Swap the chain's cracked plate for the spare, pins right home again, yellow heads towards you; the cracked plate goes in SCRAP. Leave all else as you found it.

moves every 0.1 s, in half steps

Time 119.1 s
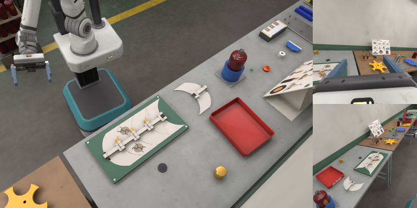C558 R386699399534507406409477465110e399630512

hold
B496500504
B486500515
B473499530
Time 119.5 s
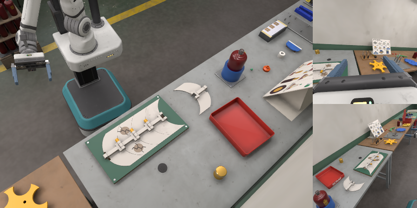C558 R386699402536507407410477464110e398630514

R498498504 B464499543
B461499551
B464499554
R500500500 B472499548
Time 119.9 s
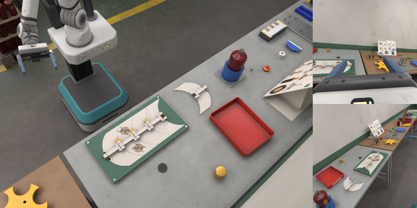C558 R391699416545507411414477455110e391630527

B485498534
B497497521
B504496519
B509496529
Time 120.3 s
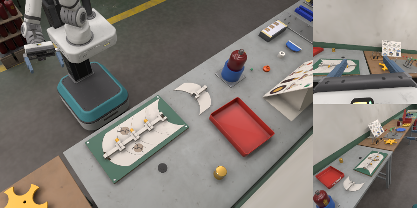C558 R397699417549507413416477451110e391630531

B513496542
B517496557
B520497573
R502500500 B524498589
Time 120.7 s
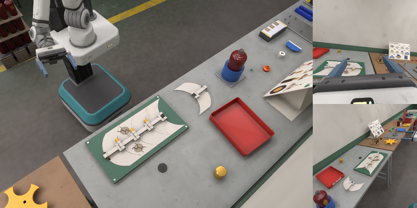C558 R415699413556507418421477444110e397630526

B527499603
R502500500 B529500614
R502500500500498500500 B531501623
R502500502 B532502628
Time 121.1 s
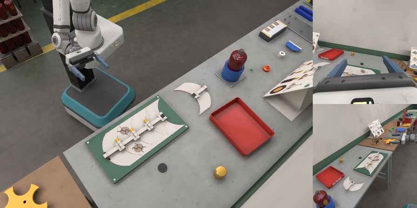C558 R451699413572507431434477429110e411630520

B532503630
B533505632
R504500502 B532506628
B529505620
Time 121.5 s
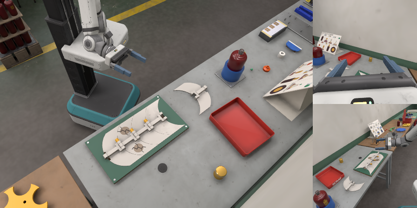C558 R494699424588507452455477414110e427630517

B528508610
B527510594
R500500502 B521507579
R489498493 B518510561
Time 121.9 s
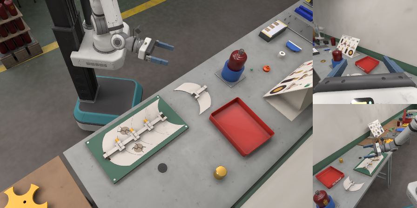C558 R526699442596507474476477406110e441630517

B515512540
R502500500500502500500 B508509526
B504511512
R498500500
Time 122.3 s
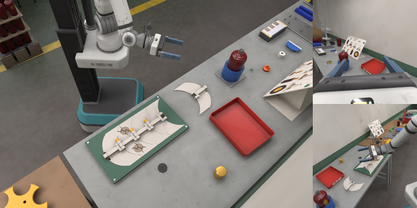C558 R536699449598507479481477405110e447630519

hold
hold
hold
hold
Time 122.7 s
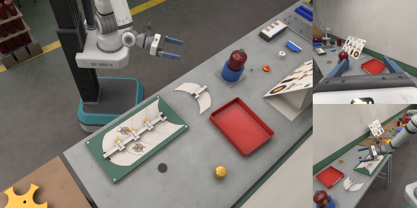C558 R536699448598507479481477405110e447630518

R500500500
hold
hold
hold
R491506491502502502460 B500500500
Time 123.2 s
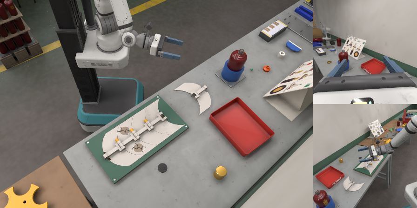C558 R536699448598507479481477405110e447630518

R482516477504506506460
R466530457509512509460
R449540442513518513460
R438548431515522515460
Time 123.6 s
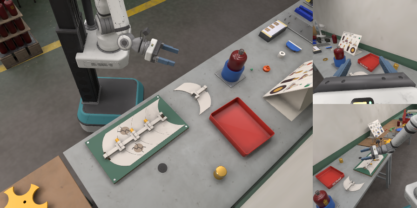C558 R529705440595515472475482405081e447630516

R434554427517524515460
R430558425519524515460
R428558427517522515467
R428556429517522515500
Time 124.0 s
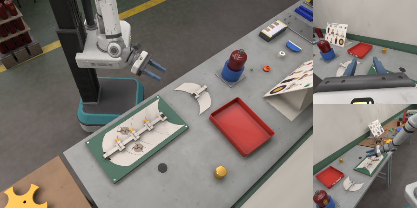C558 R513717423587529459460490409045e447632508

R428558429517524515500
R426558432517522515500
R427558434517522513500
R427558434517522513500
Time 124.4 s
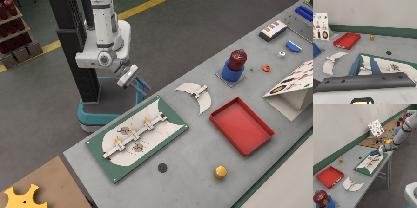C558 R497730408575543450446497416030e446635497

R427558436517522513500
R425556434515520513500
R425556434513520513500
R427556434513520511500
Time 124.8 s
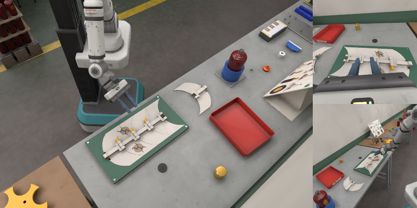C558 R481743393563556446434501425030e443639485

R429556435513520511500
R431552437511518511500
R437544443507516511500
R457530459505512508500
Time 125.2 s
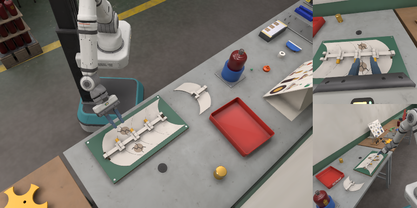C558 R466754380551565443425501434030e439646473

R474518476502508506500
R489508489
hold
R500500500
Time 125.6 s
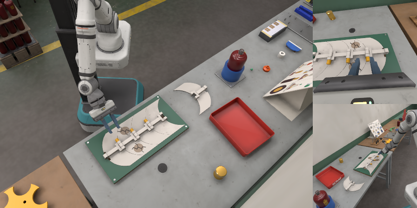C558 R462757376547567442422500437030e438648471

hold
hold
R502510494
R501524486
R502538480498500500500
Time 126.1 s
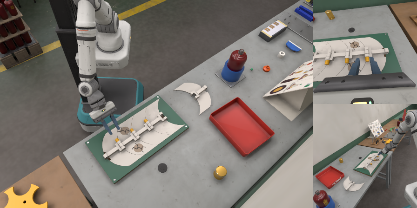C558 R462759375547567442422500437030e438649468

R504544476
R506540479
R507532487500502500500
R505524492
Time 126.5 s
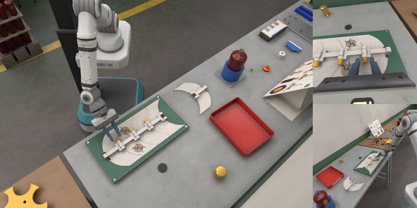C558 R464768371547566441422500437030e439655461

R506520494
R504514496
hold
hold
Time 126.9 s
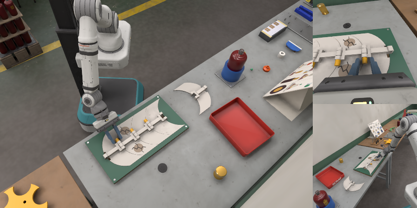C558 R464771370546566441422499438030e439657459

R498498500500500500470
hold
hold
hold
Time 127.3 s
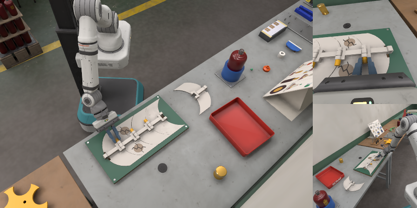C558 R464771370547566441422499438015e439657459

hold
hold
R500500502
R495500508
R487500515
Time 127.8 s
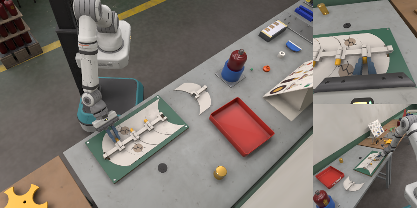C558 R464770370547566441422499438014e439657459

R482500524
R474500532
R473500534
R474500532
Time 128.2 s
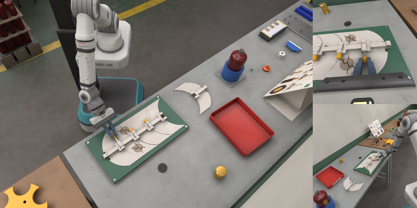C558 R460771375547565441422499437014e437655461

R476500528
R480500522
R485500515
hold
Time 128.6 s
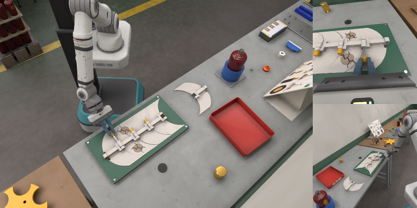C558 R458771378547565441422499437014e435654462

hold
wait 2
R492500507502500502516
hold
hold
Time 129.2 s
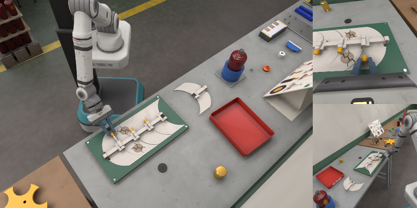C558 R457771379547566441422499437025e435654462

hold
hold
hold
R500494500
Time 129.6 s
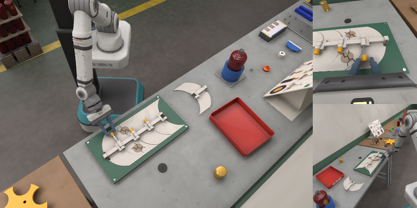C558 R457771379547566442422499437030e435654463

R500484498
R502472500
R506462504
R523466508
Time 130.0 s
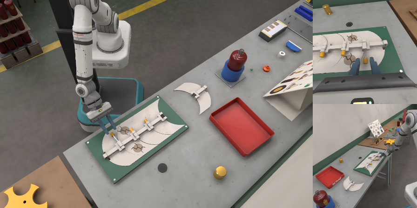C558 R458764379547566441422499437030e435651467

R541480515
R562492519
R578496526
R576500526
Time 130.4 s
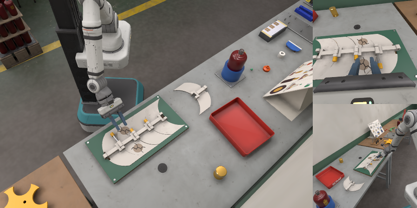C558 R472762384547566441422499437030e442648471

R560506519
R539510509
R520516500
R508514497
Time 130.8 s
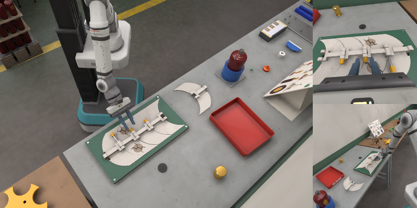C558 R479765385547566441422499437030e447648470

R502508498
hold
hold
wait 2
R502504498500502500500
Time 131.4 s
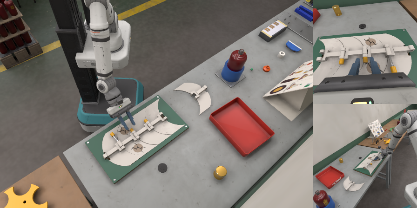C558 R480765385547566441422499437030e447649469

R504512496
R504518494
R504520494500502500500
R504518494
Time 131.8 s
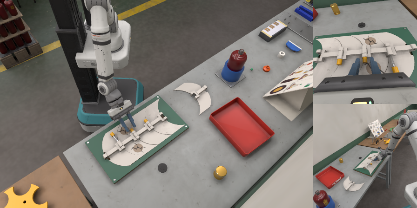C558 R480769384546566441421500438030e448651467

R506512494
R502506496
hold
R500500500
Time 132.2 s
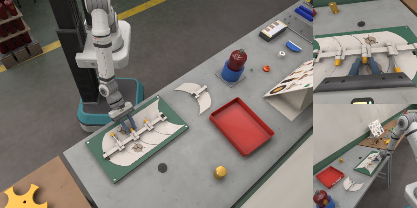C558 R481771383546566441421499438030e449652465

R500500500500502500470
hold
hold
hold
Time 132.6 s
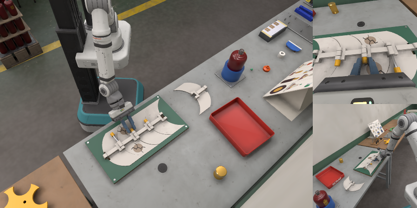C558 R481771383545566440421500439018e449652465

hold
hold
R500500502
R493500509
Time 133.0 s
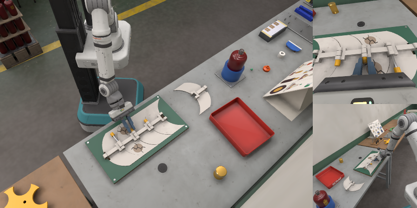C558 R481771383545566440421499439014e449652465

R487500517
R478500526
R471500536
R469500539
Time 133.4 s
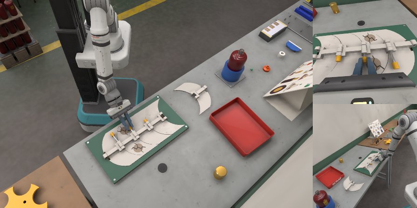C558 R478771387546565440421499439014e447651466

R467500541
R465498543
R467496545
R485496543502500504500
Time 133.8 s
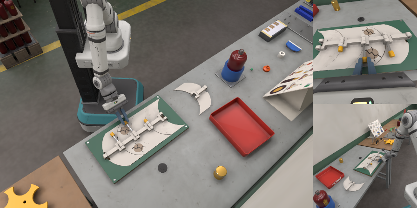C558 R472770395546566440421500439014e444648470

R513494539504498504500
R541498541506498504500
R554498548506498506500
R554498546506498506500
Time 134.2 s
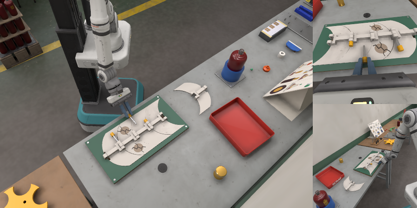C558 R479770404544570443422499438014e448644476

R545500537506498506500
R528506522
R511510509502500500500
R502508502
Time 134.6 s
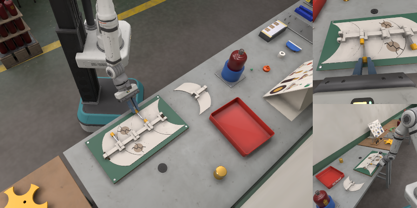C558 R485771410543572446422499437014e452643478

hold
hold
R500500500500500500516
hold
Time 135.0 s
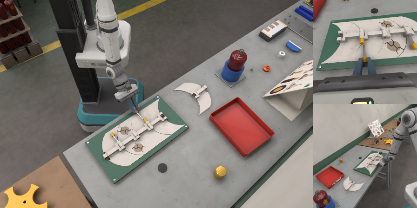C558 R485771410543572446422499438016e453644478

hold
hold
R500494498
R500482498
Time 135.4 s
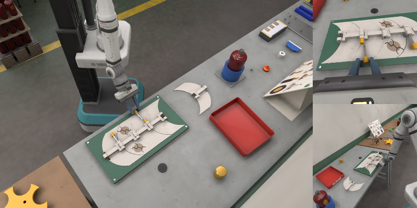C558 R485771410543572446422499438030e452643478

R498470496500500500516
R497462492
R494466474496500498500
R488480451492502495500
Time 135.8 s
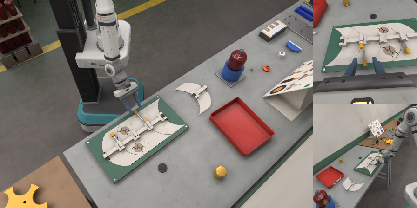C558 R485763407543571445422499438046e451640483

R484492427489502491500
R479494409487502489500
R479496411487502491500
R484500425489500493500
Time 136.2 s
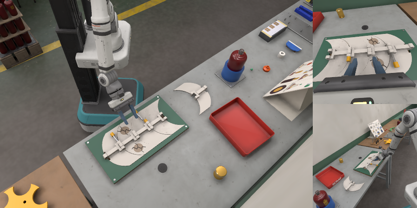C558 R481762389547563438421499439046e448646474

R492506448492500495500
R500514472
R503514490
hold
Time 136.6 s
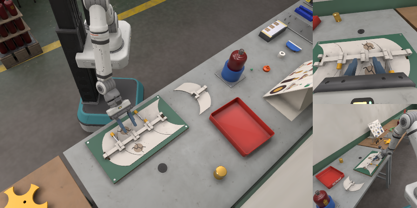C558 R480764382549560436421499439046e447650467

hold
hold
R500500500
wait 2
R502506498
R506514496
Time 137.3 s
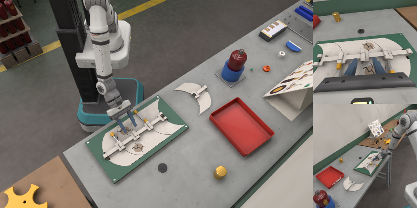C558 R480765382548560436421499439046e447651467

R508520493
R507522491500498498500
R507520491
R506516494
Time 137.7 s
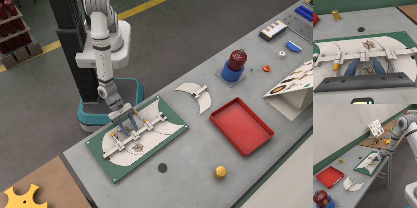C558 R482769380550559437421500438046e448654463

hold
R502502500
hold
R500500500502498500460
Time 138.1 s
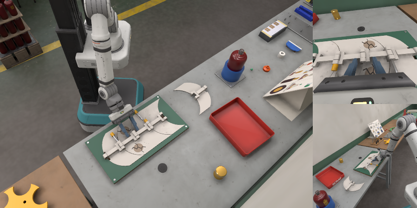C558 R482771380549559437421500438046e449655462

R500500500502500500460
R498498500500500500460
R500498500500500500462
R500500500
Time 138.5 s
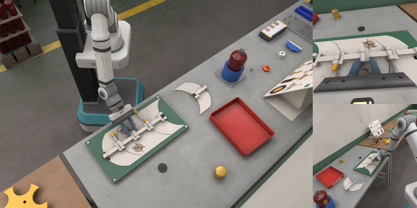C558 R482771379550560437422500438029e448655462

hold
hold
R504500502500500500500
R504498502
R504496502
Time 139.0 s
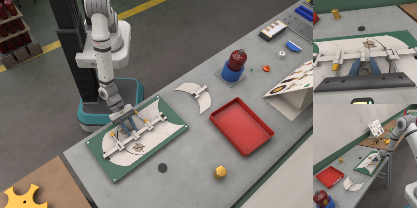C558 R483771380550560437422500438029e449655462

R502488500
R502476500
R500460500
R500446500
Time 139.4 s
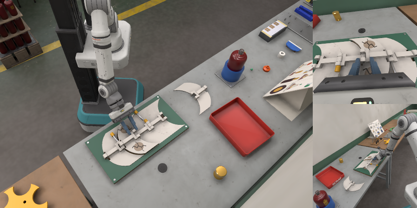C558 R483766380549560437422500438029e449652465

R504440498
R514440497500498500500
R540450495
R570464494
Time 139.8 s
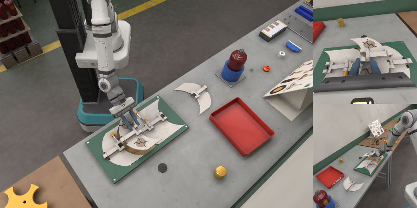C558 R487754379550560438422500437029e450646473

R592478495
R602484496
R604484498
R604486498500498498500
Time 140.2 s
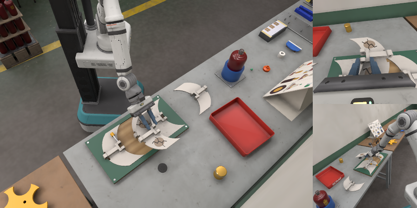C558 R508750378550560438422500438029e459647475

R604488500502496500500
R604488502502496500500
R605490504502496500500
R605492504
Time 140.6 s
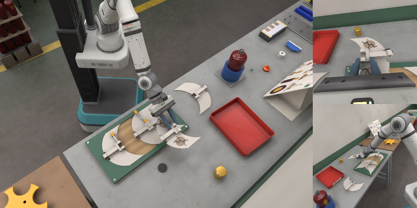C558 R531748379551562440423501436029e470649475

R597494504500498500500
R585494505500498500500
R563494505
R540496503
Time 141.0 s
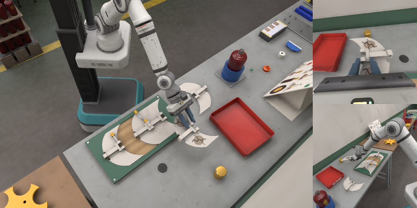C558 R550747380552562441424502435029e478653474

R534498503
R548498504502498500500
R569498507
R589500511
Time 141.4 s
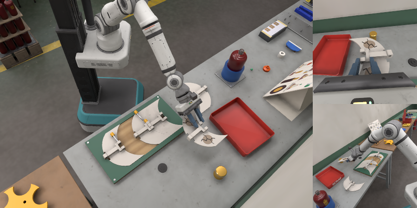C558 R561747381552563442425502434029e484656474

R599502514
R604504516498500500500
R604504516
R604506518
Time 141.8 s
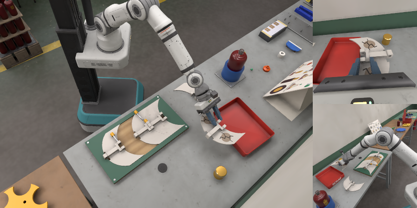C558 R583748385552563442424502434029e496664475

R602506520496500498500
R602508522494502498500
R600510522
R600512522496500498500
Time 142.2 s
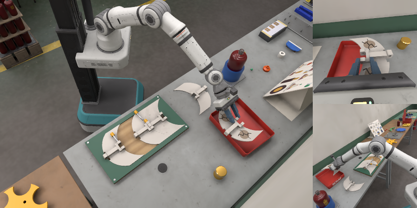C558 R606751390551561440424500435029e509676476

R584516519
R561522515
R535524507
R512526503
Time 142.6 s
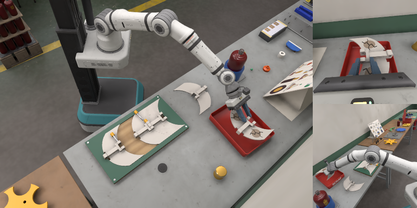C558 R620756393552560439424500435029e517688477

R502520502
hold
hold
hold
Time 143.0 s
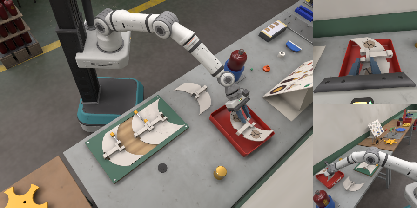C558 R620759393552560439424500435029e518689477

hold
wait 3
R500496498
hold
hold
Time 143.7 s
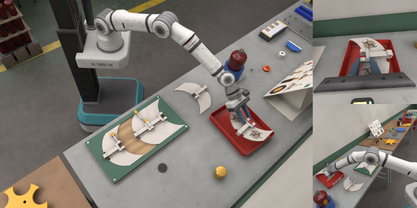C558 R620758393552560439424500435029e518689477

hold
R488504505500504500500
R481510508500506500500
R485524507500504498500
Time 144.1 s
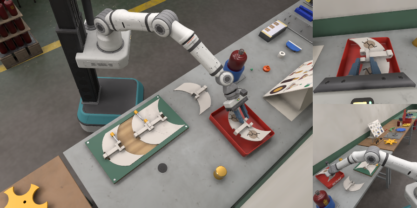C558 R618760394550560438422500437029e518688477

R490540505
R494550502500502500500
R498548500
R500534500
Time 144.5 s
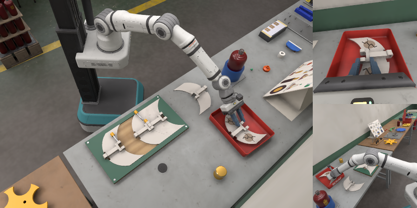C558 R617771394550560438422501438029e519691477

R500518500
hold
hold
hold
hold
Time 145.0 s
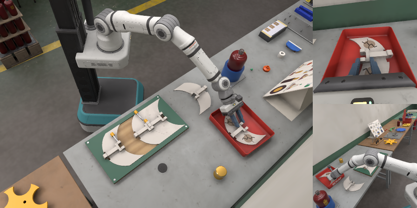C558 R617772394550560437422500438029e520693476

R500502500502500500517
hold
hold
R498498500
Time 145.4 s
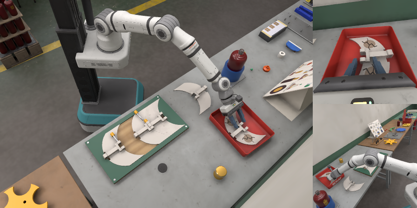C558 R617772394550560438422501438046e520693476

R498496500
R498486500
R498472502
R496446506
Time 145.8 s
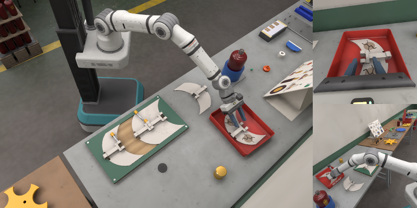C558 R617768395550560438422501438046e519691477

R493428509500500500488
R489424513500496500500
R485440517500490500500
R482462522498482500500
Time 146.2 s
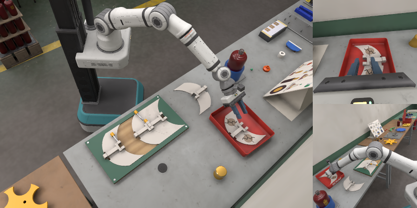C558 R614754398553560440425501434034e514680479

R476482528498474500500
R470496532500468500500
R469500537500466500500
R467502539502464500500
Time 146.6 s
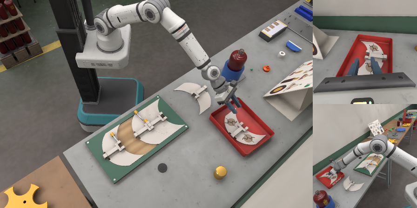C558 R608752405566559454443500418034e507670480

R465504541502464502500
R463506539502464504500
R465504539502464504500
R465502539502464504500
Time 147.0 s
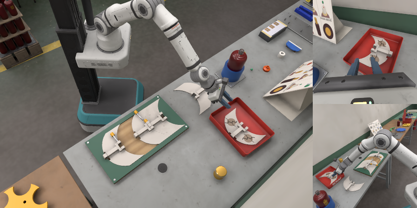C558 R600753414574562474467500405034e500664479

R465502537502464504500
R468500533502468502500
R472500526502474502500
R481500520502482502500
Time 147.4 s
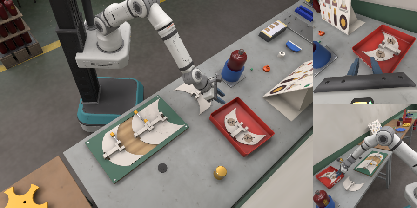C558 R594753420577563492489500401034e495662477

R489500513500488502500
R485500513500486502500
R477498520500480502500
R470498526500472502500
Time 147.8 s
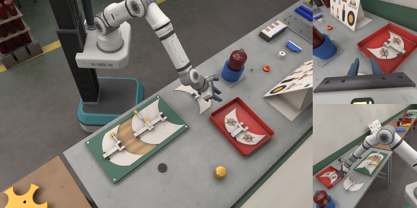C558 R590753424577564502502500400034e493661476

R462500533500466502500
R459502535500464504500
R459500537500464502500
R461498535500464502500
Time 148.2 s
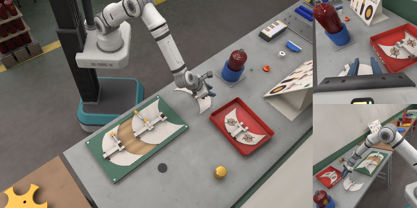C558 R581754432572566521528500404034e490659475

R458498533500464500500
R458500533500464500500
R458502533500466500500
R462504531500468502500
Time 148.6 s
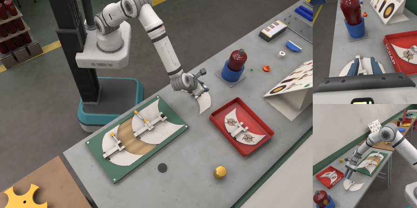C558 R572754439564566539552500415034e487659473

R468510527500472502500
R481528520500482500500
R491542513500490500500
R498542506
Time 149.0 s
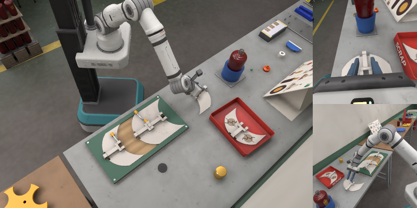C558 R568760443558567546562500422034e488662471

R502532504
R502518502
hold
hold
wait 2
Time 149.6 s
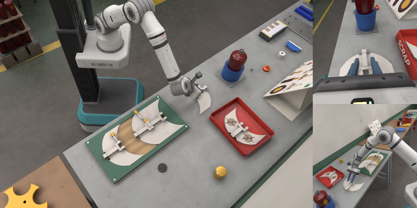C558 R568764443558567546562500422034e490664470

R502506502500498500500
R502516506500496500500
R507526508498496500500
R509530509
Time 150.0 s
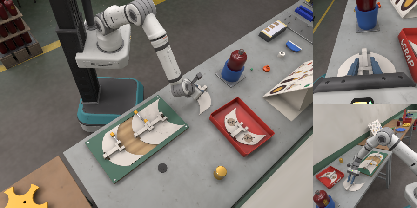C558 R569768444557567547564499423034e491666469

R509528509
R507524508
R504520506
R504516504
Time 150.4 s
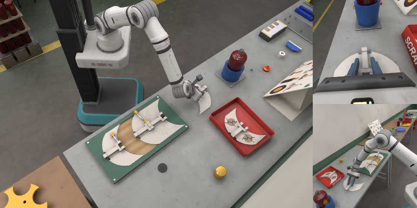C558 R571773446557567547564499423034e494668468

hold
R500502500
R500500500500500500466
hold
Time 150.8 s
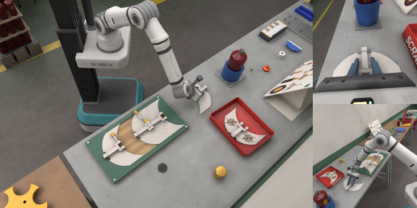C558 R571774446557567547564499423031e494669468

hold
hold
hold
hold
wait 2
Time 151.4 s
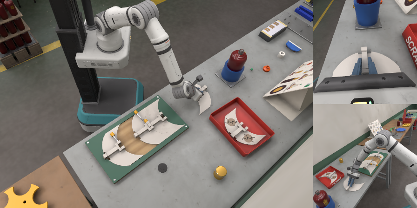C558 R571774446557567547564499423017e494669468

R500486500
R500470500
R500442500
R498422498
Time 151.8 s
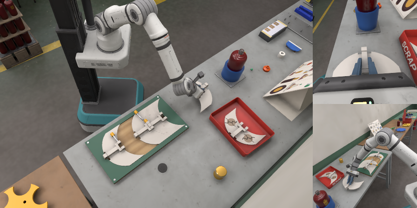C558 R571765446557567547564499423017e493666470

R496420494500504500500
R491432489500510500500
R486454479500520500500
R480474472500528500500
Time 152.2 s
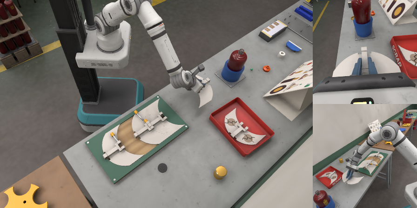C558 R569752442562567540555499417017e486657475

R475484466500532500500
R473486462500534502500
R473488460498536502500
R473488462498536502500
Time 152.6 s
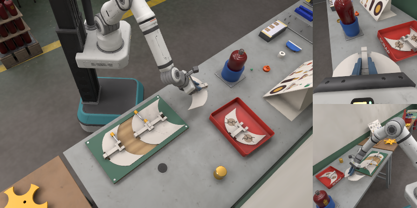C558 R563750434570568523531499405017e480652478

R471488462500536502500
R471488462500534502500
R471488462500534504500
R469488462500536504500
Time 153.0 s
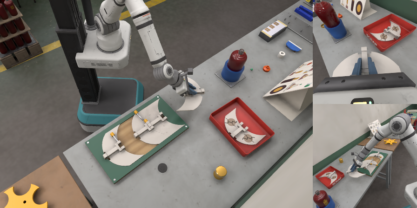C558 R557747426572569504505500400017e475647481

R469490462500536504500
R469490462498536502500
R467492462498536502500
R467490462500536502500
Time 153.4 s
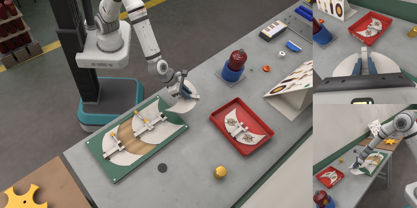C558 R550745417569570484478500403017e471644485

R467492462500536502500
R465494465500536502500
R463494465500536502500
R463494465500536502500
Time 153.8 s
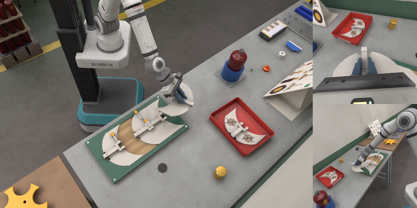C558 R542744409561571466452500412017e468642488

R463494465500536502500
R463494467500536502500
R463496467500534502500
R465498469500532502500
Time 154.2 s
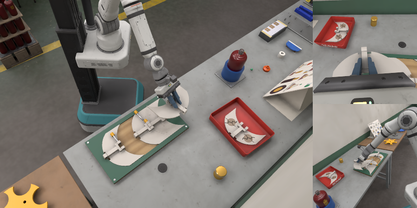C558 R534743402550572452431499428017e467641489

R472498476500526500500
R481498483498520500500
R485498487498516502500
R485498489500514502500
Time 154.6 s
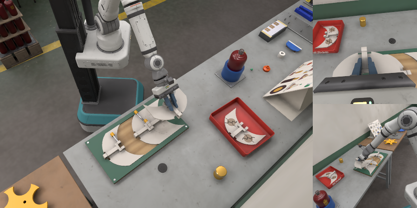C558 R530743398541572444421499439017e467641489

R477498484500520500500
R468500476500528500500
R464502473500532502500
R460502471500536502500
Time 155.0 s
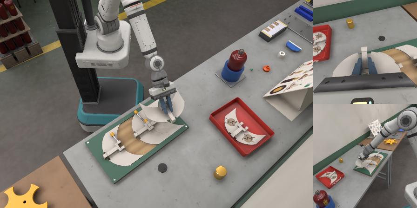C558 R523743393528572437410498457017e467641489

R458502471500536500500
R458504473500536500500
R458506473500536502500
R458504475500536502500
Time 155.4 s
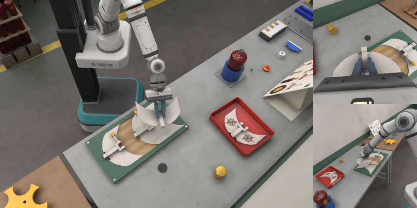C558 R513745386510573432401498484017e469643487

R456506475500536500500
R456508477500536500500
R458508477500536502500
R458508479498536502500
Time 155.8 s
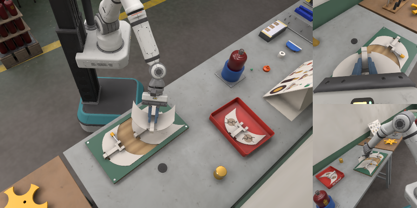C558 R504746381491573432401498511017e471645483

R456508479498536500500
R456510479498536500500
R456512481498536500500
R456512481498536502500
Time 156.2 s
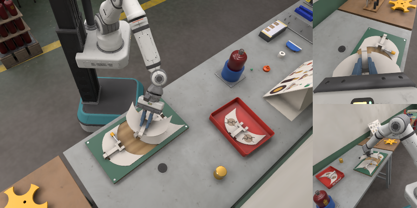C558 R494749377472572436408498538017e473649477

R456512481498536502500
R457512483498536500500
R457512483498536500500
R459512485500534502500
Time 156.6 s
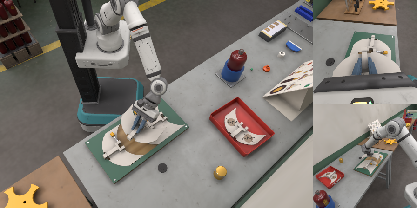C558 R485752373456571446421498562017e474654471

R461514485500534502500
R465514487500532500500
R471522490500524500500
R479530494500514500500
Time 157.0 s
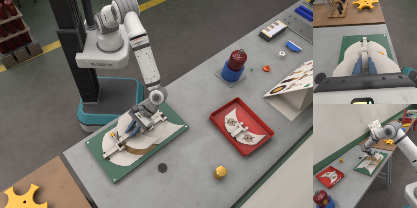C558 R477757370445571456436498577017e475660464

R492532497500506500500
R498528498
R500516500
hold
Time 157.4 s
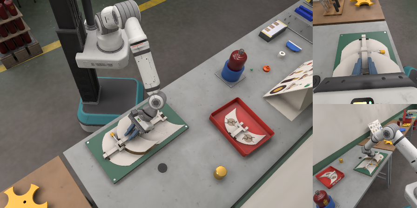C558 R477762370444571457437498578017e476664461

hold
hold
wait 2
R500502500500502500500
R500504500500502498500
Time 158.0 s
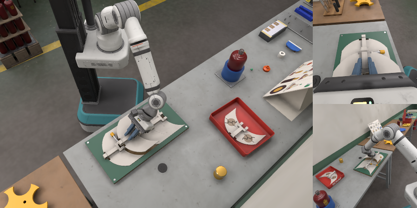C558 R477762370444571457438498578017e476664461

R500510500
R500512500
R500516500
R500516500
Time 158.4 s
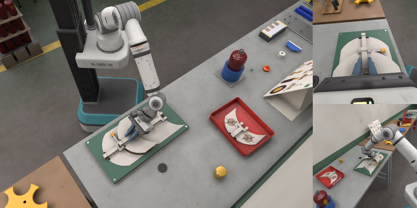C558 R477765370445572458438498578017e477665460

R498514502
R498514502
R498512502
R500512500
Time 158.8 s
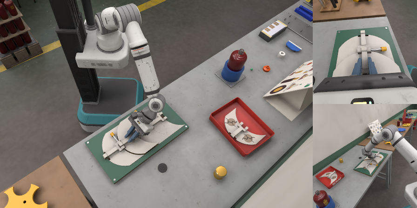C558 R477768370445572457438498578017e477667458

R500510500
R500506500
R500502498
R502502496
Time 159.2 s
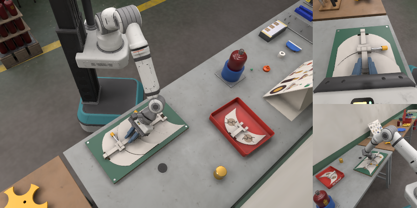C558 R477770370445572457438498578017e477668458

R502502496498500502500
R502502498494500502500
R500502500494500502500
R500502502494500502500
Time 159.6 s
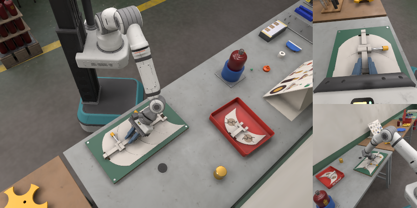C558 R477770369443569455438500578017e478668457

R500502502494500502500
R500502504498500502500
hold
R502500502
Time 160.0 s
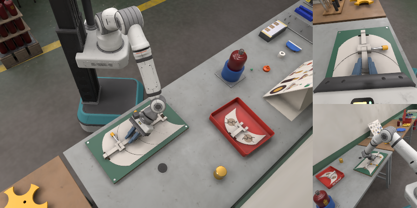C558 R477770370442567453438501578017e479669458

R502500502500500500500
hold
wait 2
R498500500500500500517
hold
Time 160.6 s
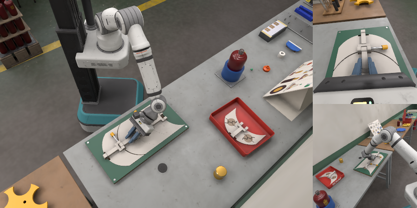C558 R477770370442567453438501578017e479669458

hold
hold
hold
R500500500
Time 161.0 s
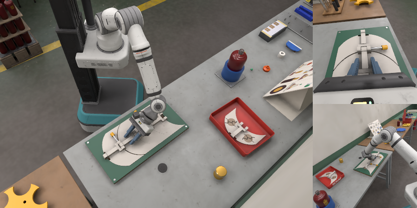C558 R477770370442567453438501578034e479669458

R500494500
R500482500
R500466502500500500496
R502452506500496500500
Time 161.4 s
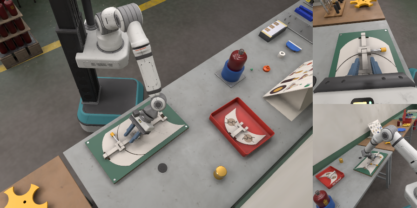C558 R477765370442567453437501578030e478667459

R503450510500490500500
R501458516500482500500
R502470520502476498500
R504478524504472498500
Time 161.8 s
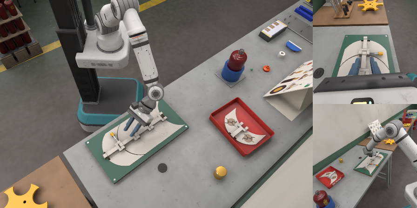C558 R478757374450568446426501568030e475658466

R502482528506470498500
R502484530508470497500
R505484532510470495500
R505486532512468495500
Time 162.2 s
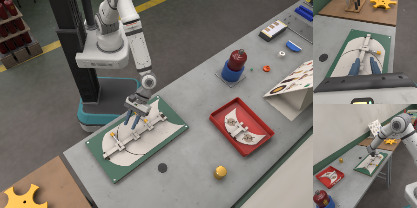C558 R478754381465572440413499549030e469649475

R505486532512468495500
R505488532510468497500
R505490532510468495500
R505492532510468495500
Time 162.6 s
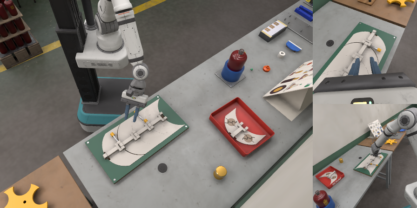C558 R479751388483577439403499526030e463642483

R504494528508472495500
R504496522506478496500
R503498518506482496500
R503498516504482496500
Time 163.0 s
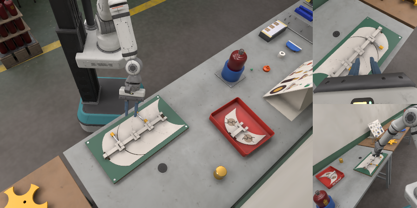C558 R480750393495580441400501509030e458639489

R503498516504480496500
R504502522502476494500
R504502524499472492500
R506504528499468492500
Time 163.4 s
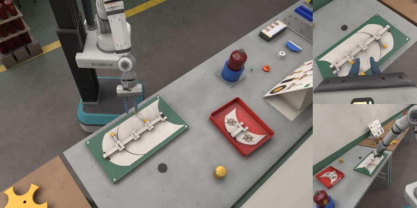C558 R481750397511580442401505489030e455637492

R506506528498468494500
R506506522498476496500
R501506514494484498500
R501506510492488499500e496500500
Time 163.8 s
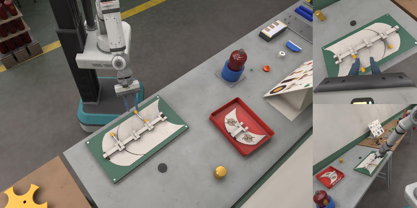C558 R482752401522578442404507473030e452637495

R503506514492486499500
R501512518490480501500
R500522524488476501500
R502518528488474503500
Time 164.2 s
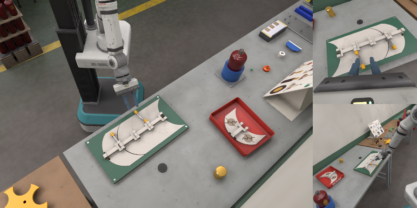C558 R482754406531574440409504458030e451636494

R502520528490474505500
R504524528494476502500
R504524526498476502500
R503526518500480502500
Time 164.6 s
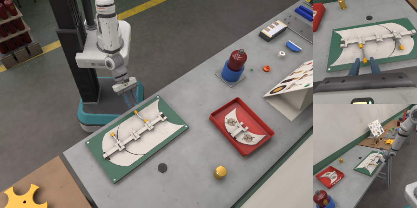C558 R483759411540572444419500442030e450637491

R505528510500484500500
R504528502
R502524496
R502516498
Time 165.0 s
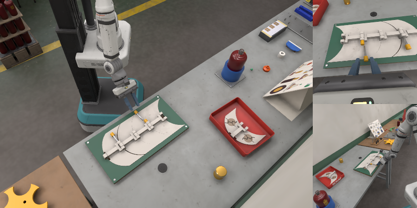C558 R484765412543572446422500438030e450640485

hold
R500500500
hold
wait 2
R498500498500496500500
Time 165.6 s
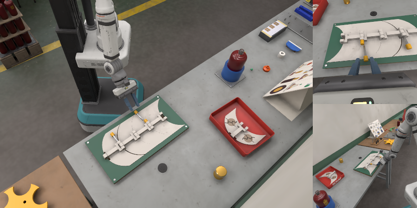C558 R484765412543572446422500438030e451640484

R498500496500494502500
R498504494500494502500
R502510494498494500500
R504516494
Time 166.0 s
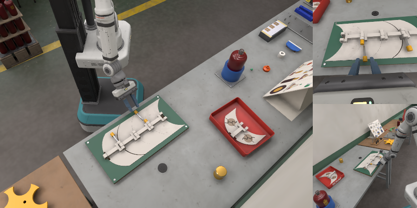C558 R483766411545572448425499434030e450641482

R505520492500498500500
R506520494
R506516494
R504508496
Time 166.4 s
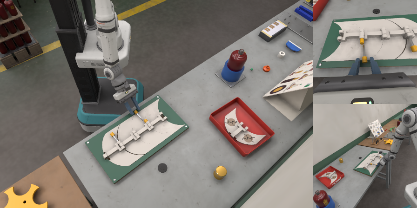C558 R485771409545573448425499434030e451644477

hold
R500500500
R500500500500500500470
hold
hold
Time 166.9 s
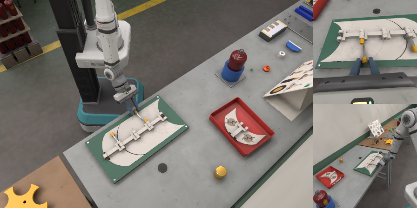C558 R485771409545572448425499434021e451644477

hold
hold
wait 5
R500500502
hold
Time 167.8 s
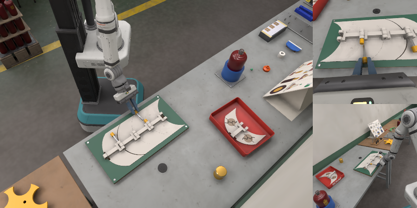C558 R485771409545572448425499434014e451644477

hold
hold
R500494498
R496488494
R483490483498502498500
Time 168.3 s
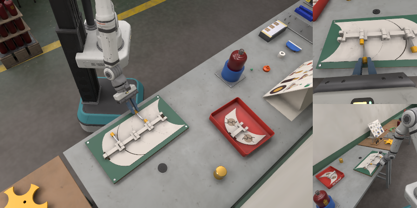C558 R484770408545573448425499434014e451643478

R470496472496504496500
R457502461494504494500
R450504456492504495500
R457504457494504494500
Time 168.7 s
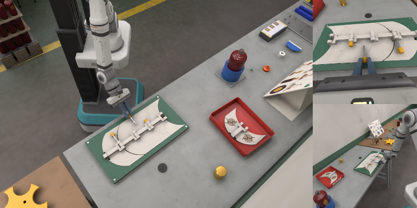C558 R476770401546568444423499436014e446646473

R471502464496504496500
R490502473
R505504482498502498500
R507504491
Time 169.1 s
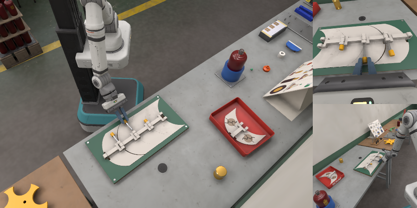C558 R473771394547566441422499437014e444648469

hold
R500498500
hold
hold
R502498496
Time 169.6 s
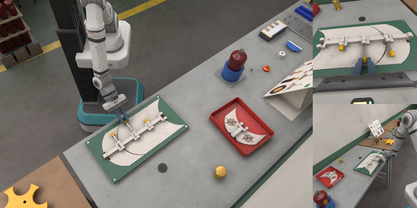C558 R473771394547566441422499437014e444649469

R505498492
R507500489
R507500489
R509500487
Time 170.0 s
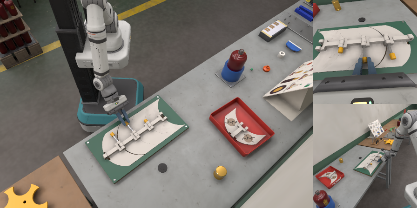C558 R474771392547566441422499437014e445649468

R511500485
R516498479500500500500
R522498470
R527500464
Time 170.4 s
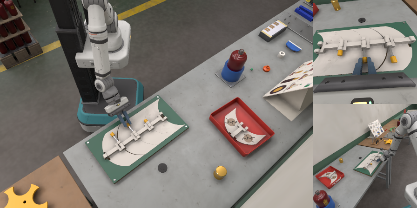C558 R476770389546567442422499437014e446650468

R529500464
R527500466
R526500468
R524500472
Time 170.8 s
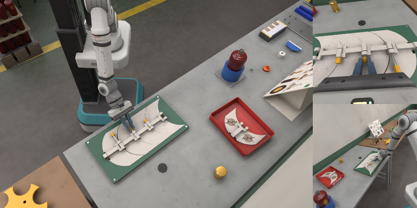C558 R481771384546567442422499438014e449652465

R520500476
R515498483
R515498483
hold
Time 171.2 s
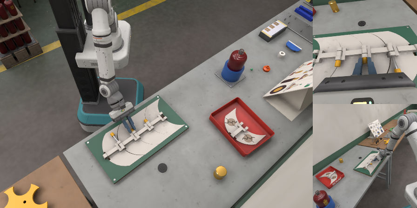C558 R482771383545568442422499438014e449652465

hold
hold
R509498489
R506498494
R504498498
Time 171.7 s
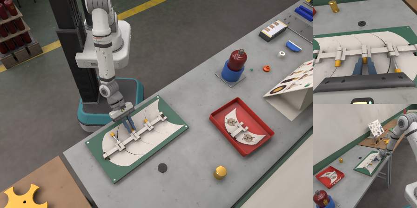C558 R482771383546567442422499438014e449652465

R502498500498498498516
R500498500
hold
hold
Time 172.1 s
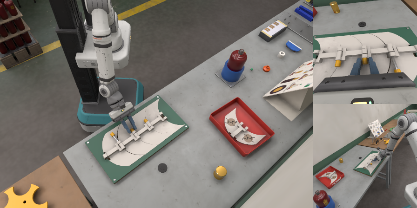C558 R482770383547567442422499437028e449652465

hold
hold
R500498500
R500488500
R498476500
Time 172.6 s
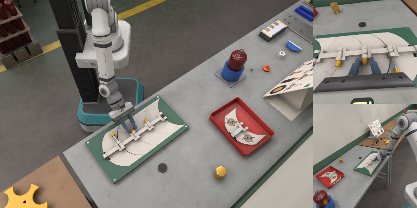C558 R482769383547566442422499437030e449652466

R494466500
R484462499
R461472495
R437488493
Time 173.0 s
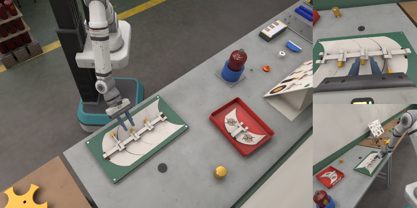C558 R477762382547566442422499437030e446648470

R417498491
R411498491
R425500492
R449506492
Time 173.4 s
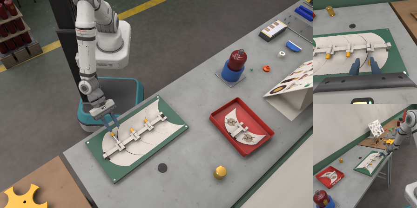C558 R460762380547566442422499437030e437649469

R475514492
R493518492
R502512496
hold
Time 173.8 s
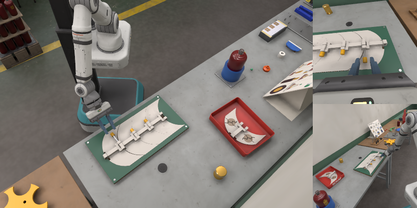C558 R457765379547567442422499437030e435651467

hold
R500500500
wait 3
R502506498
R504512496
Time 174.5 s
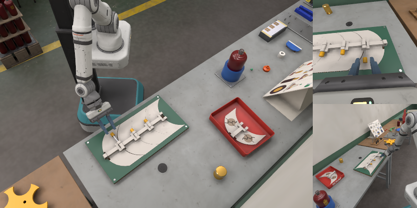C558 R457766379547567442422499437030e435651466

R504518494500502500500
R504520496
R504520496
R504516496
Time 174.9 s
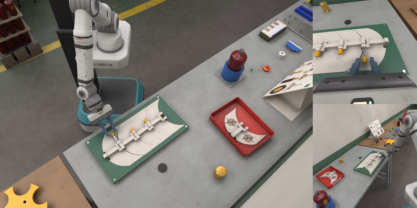C558 R458770378546566441422499438030e436654463

hold
R502502500
hold
R500500500500500500470
hold
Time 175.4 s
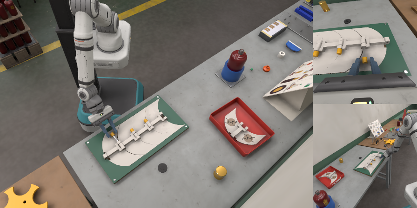C558 R458771377546566441422499438030e436654462

hold
hold
hold
hold
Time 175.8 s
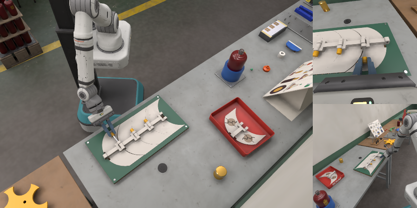C558 R458771377546566441422499438014e436654462

R502500500
R504498500
R508498495
R511498489
R517500481
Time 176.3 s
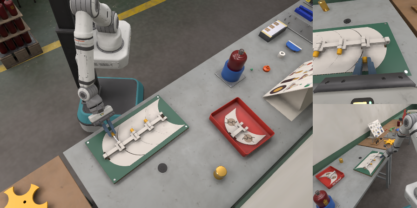C558 R458771377545567442421499438014e436654462

R522500474
R526498470
R528498468
R528500468
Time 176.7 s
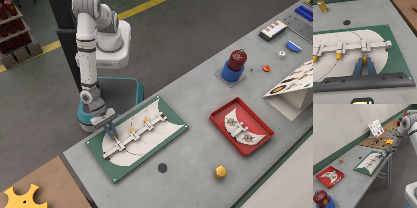C558 R462771373545567442421499438014e438656461

R526500470
R524500474
R522498476
R519498480
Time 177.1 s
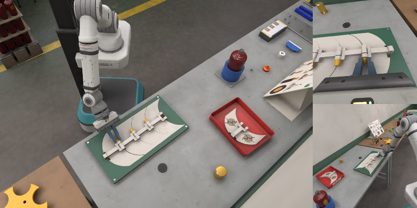C558 R465771369545567442421499438014e440657459

hold
hold
hold
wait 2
R509500491
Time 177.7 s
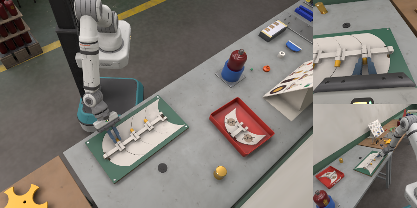C558 R465771369545568442421499438014e440657459

R506500494
R504500498
R502500500498500498516
hold
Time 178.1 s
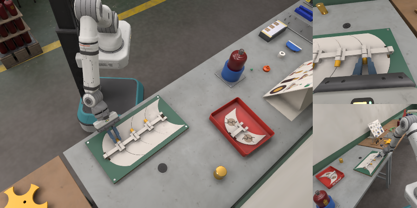C558 R465771369546567441421499438014e440657459

hold
hold
hold
hold
hold
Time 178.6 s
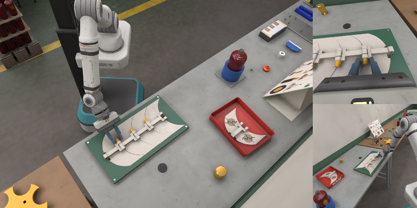C558 R465771369546566441421499438030e440657459

R498492502
R496480506500500500540
R495464512500500500540
R494450523500500500540
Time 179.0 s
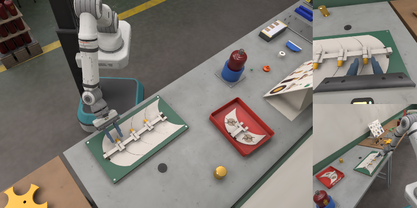C558 R465766370546566441421499438042e440654462

R495442539500500500538
R496440552
R498446552
R498456546
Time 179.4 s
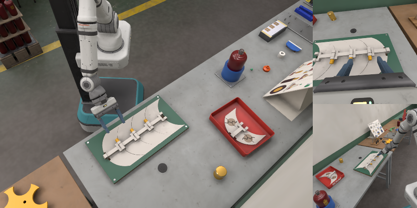C558 R464754380546566441421499438078e439645475

R499472532
R499482518
R501492508
hold
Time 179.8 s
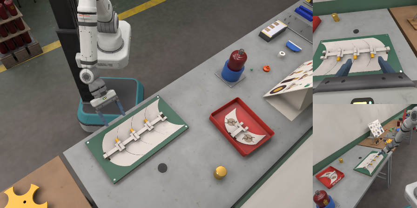C558 R463749385546566441421499438080e440641481

hold
hold
hold
hold
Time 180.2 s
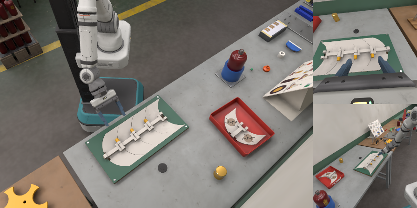C558 R463750385546566441421499438080e440641481

hold
hold
hold
hold
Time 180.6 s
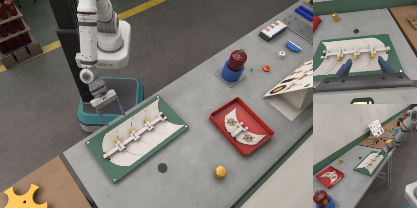C558 R463750385546566441421499438080e440641481

done
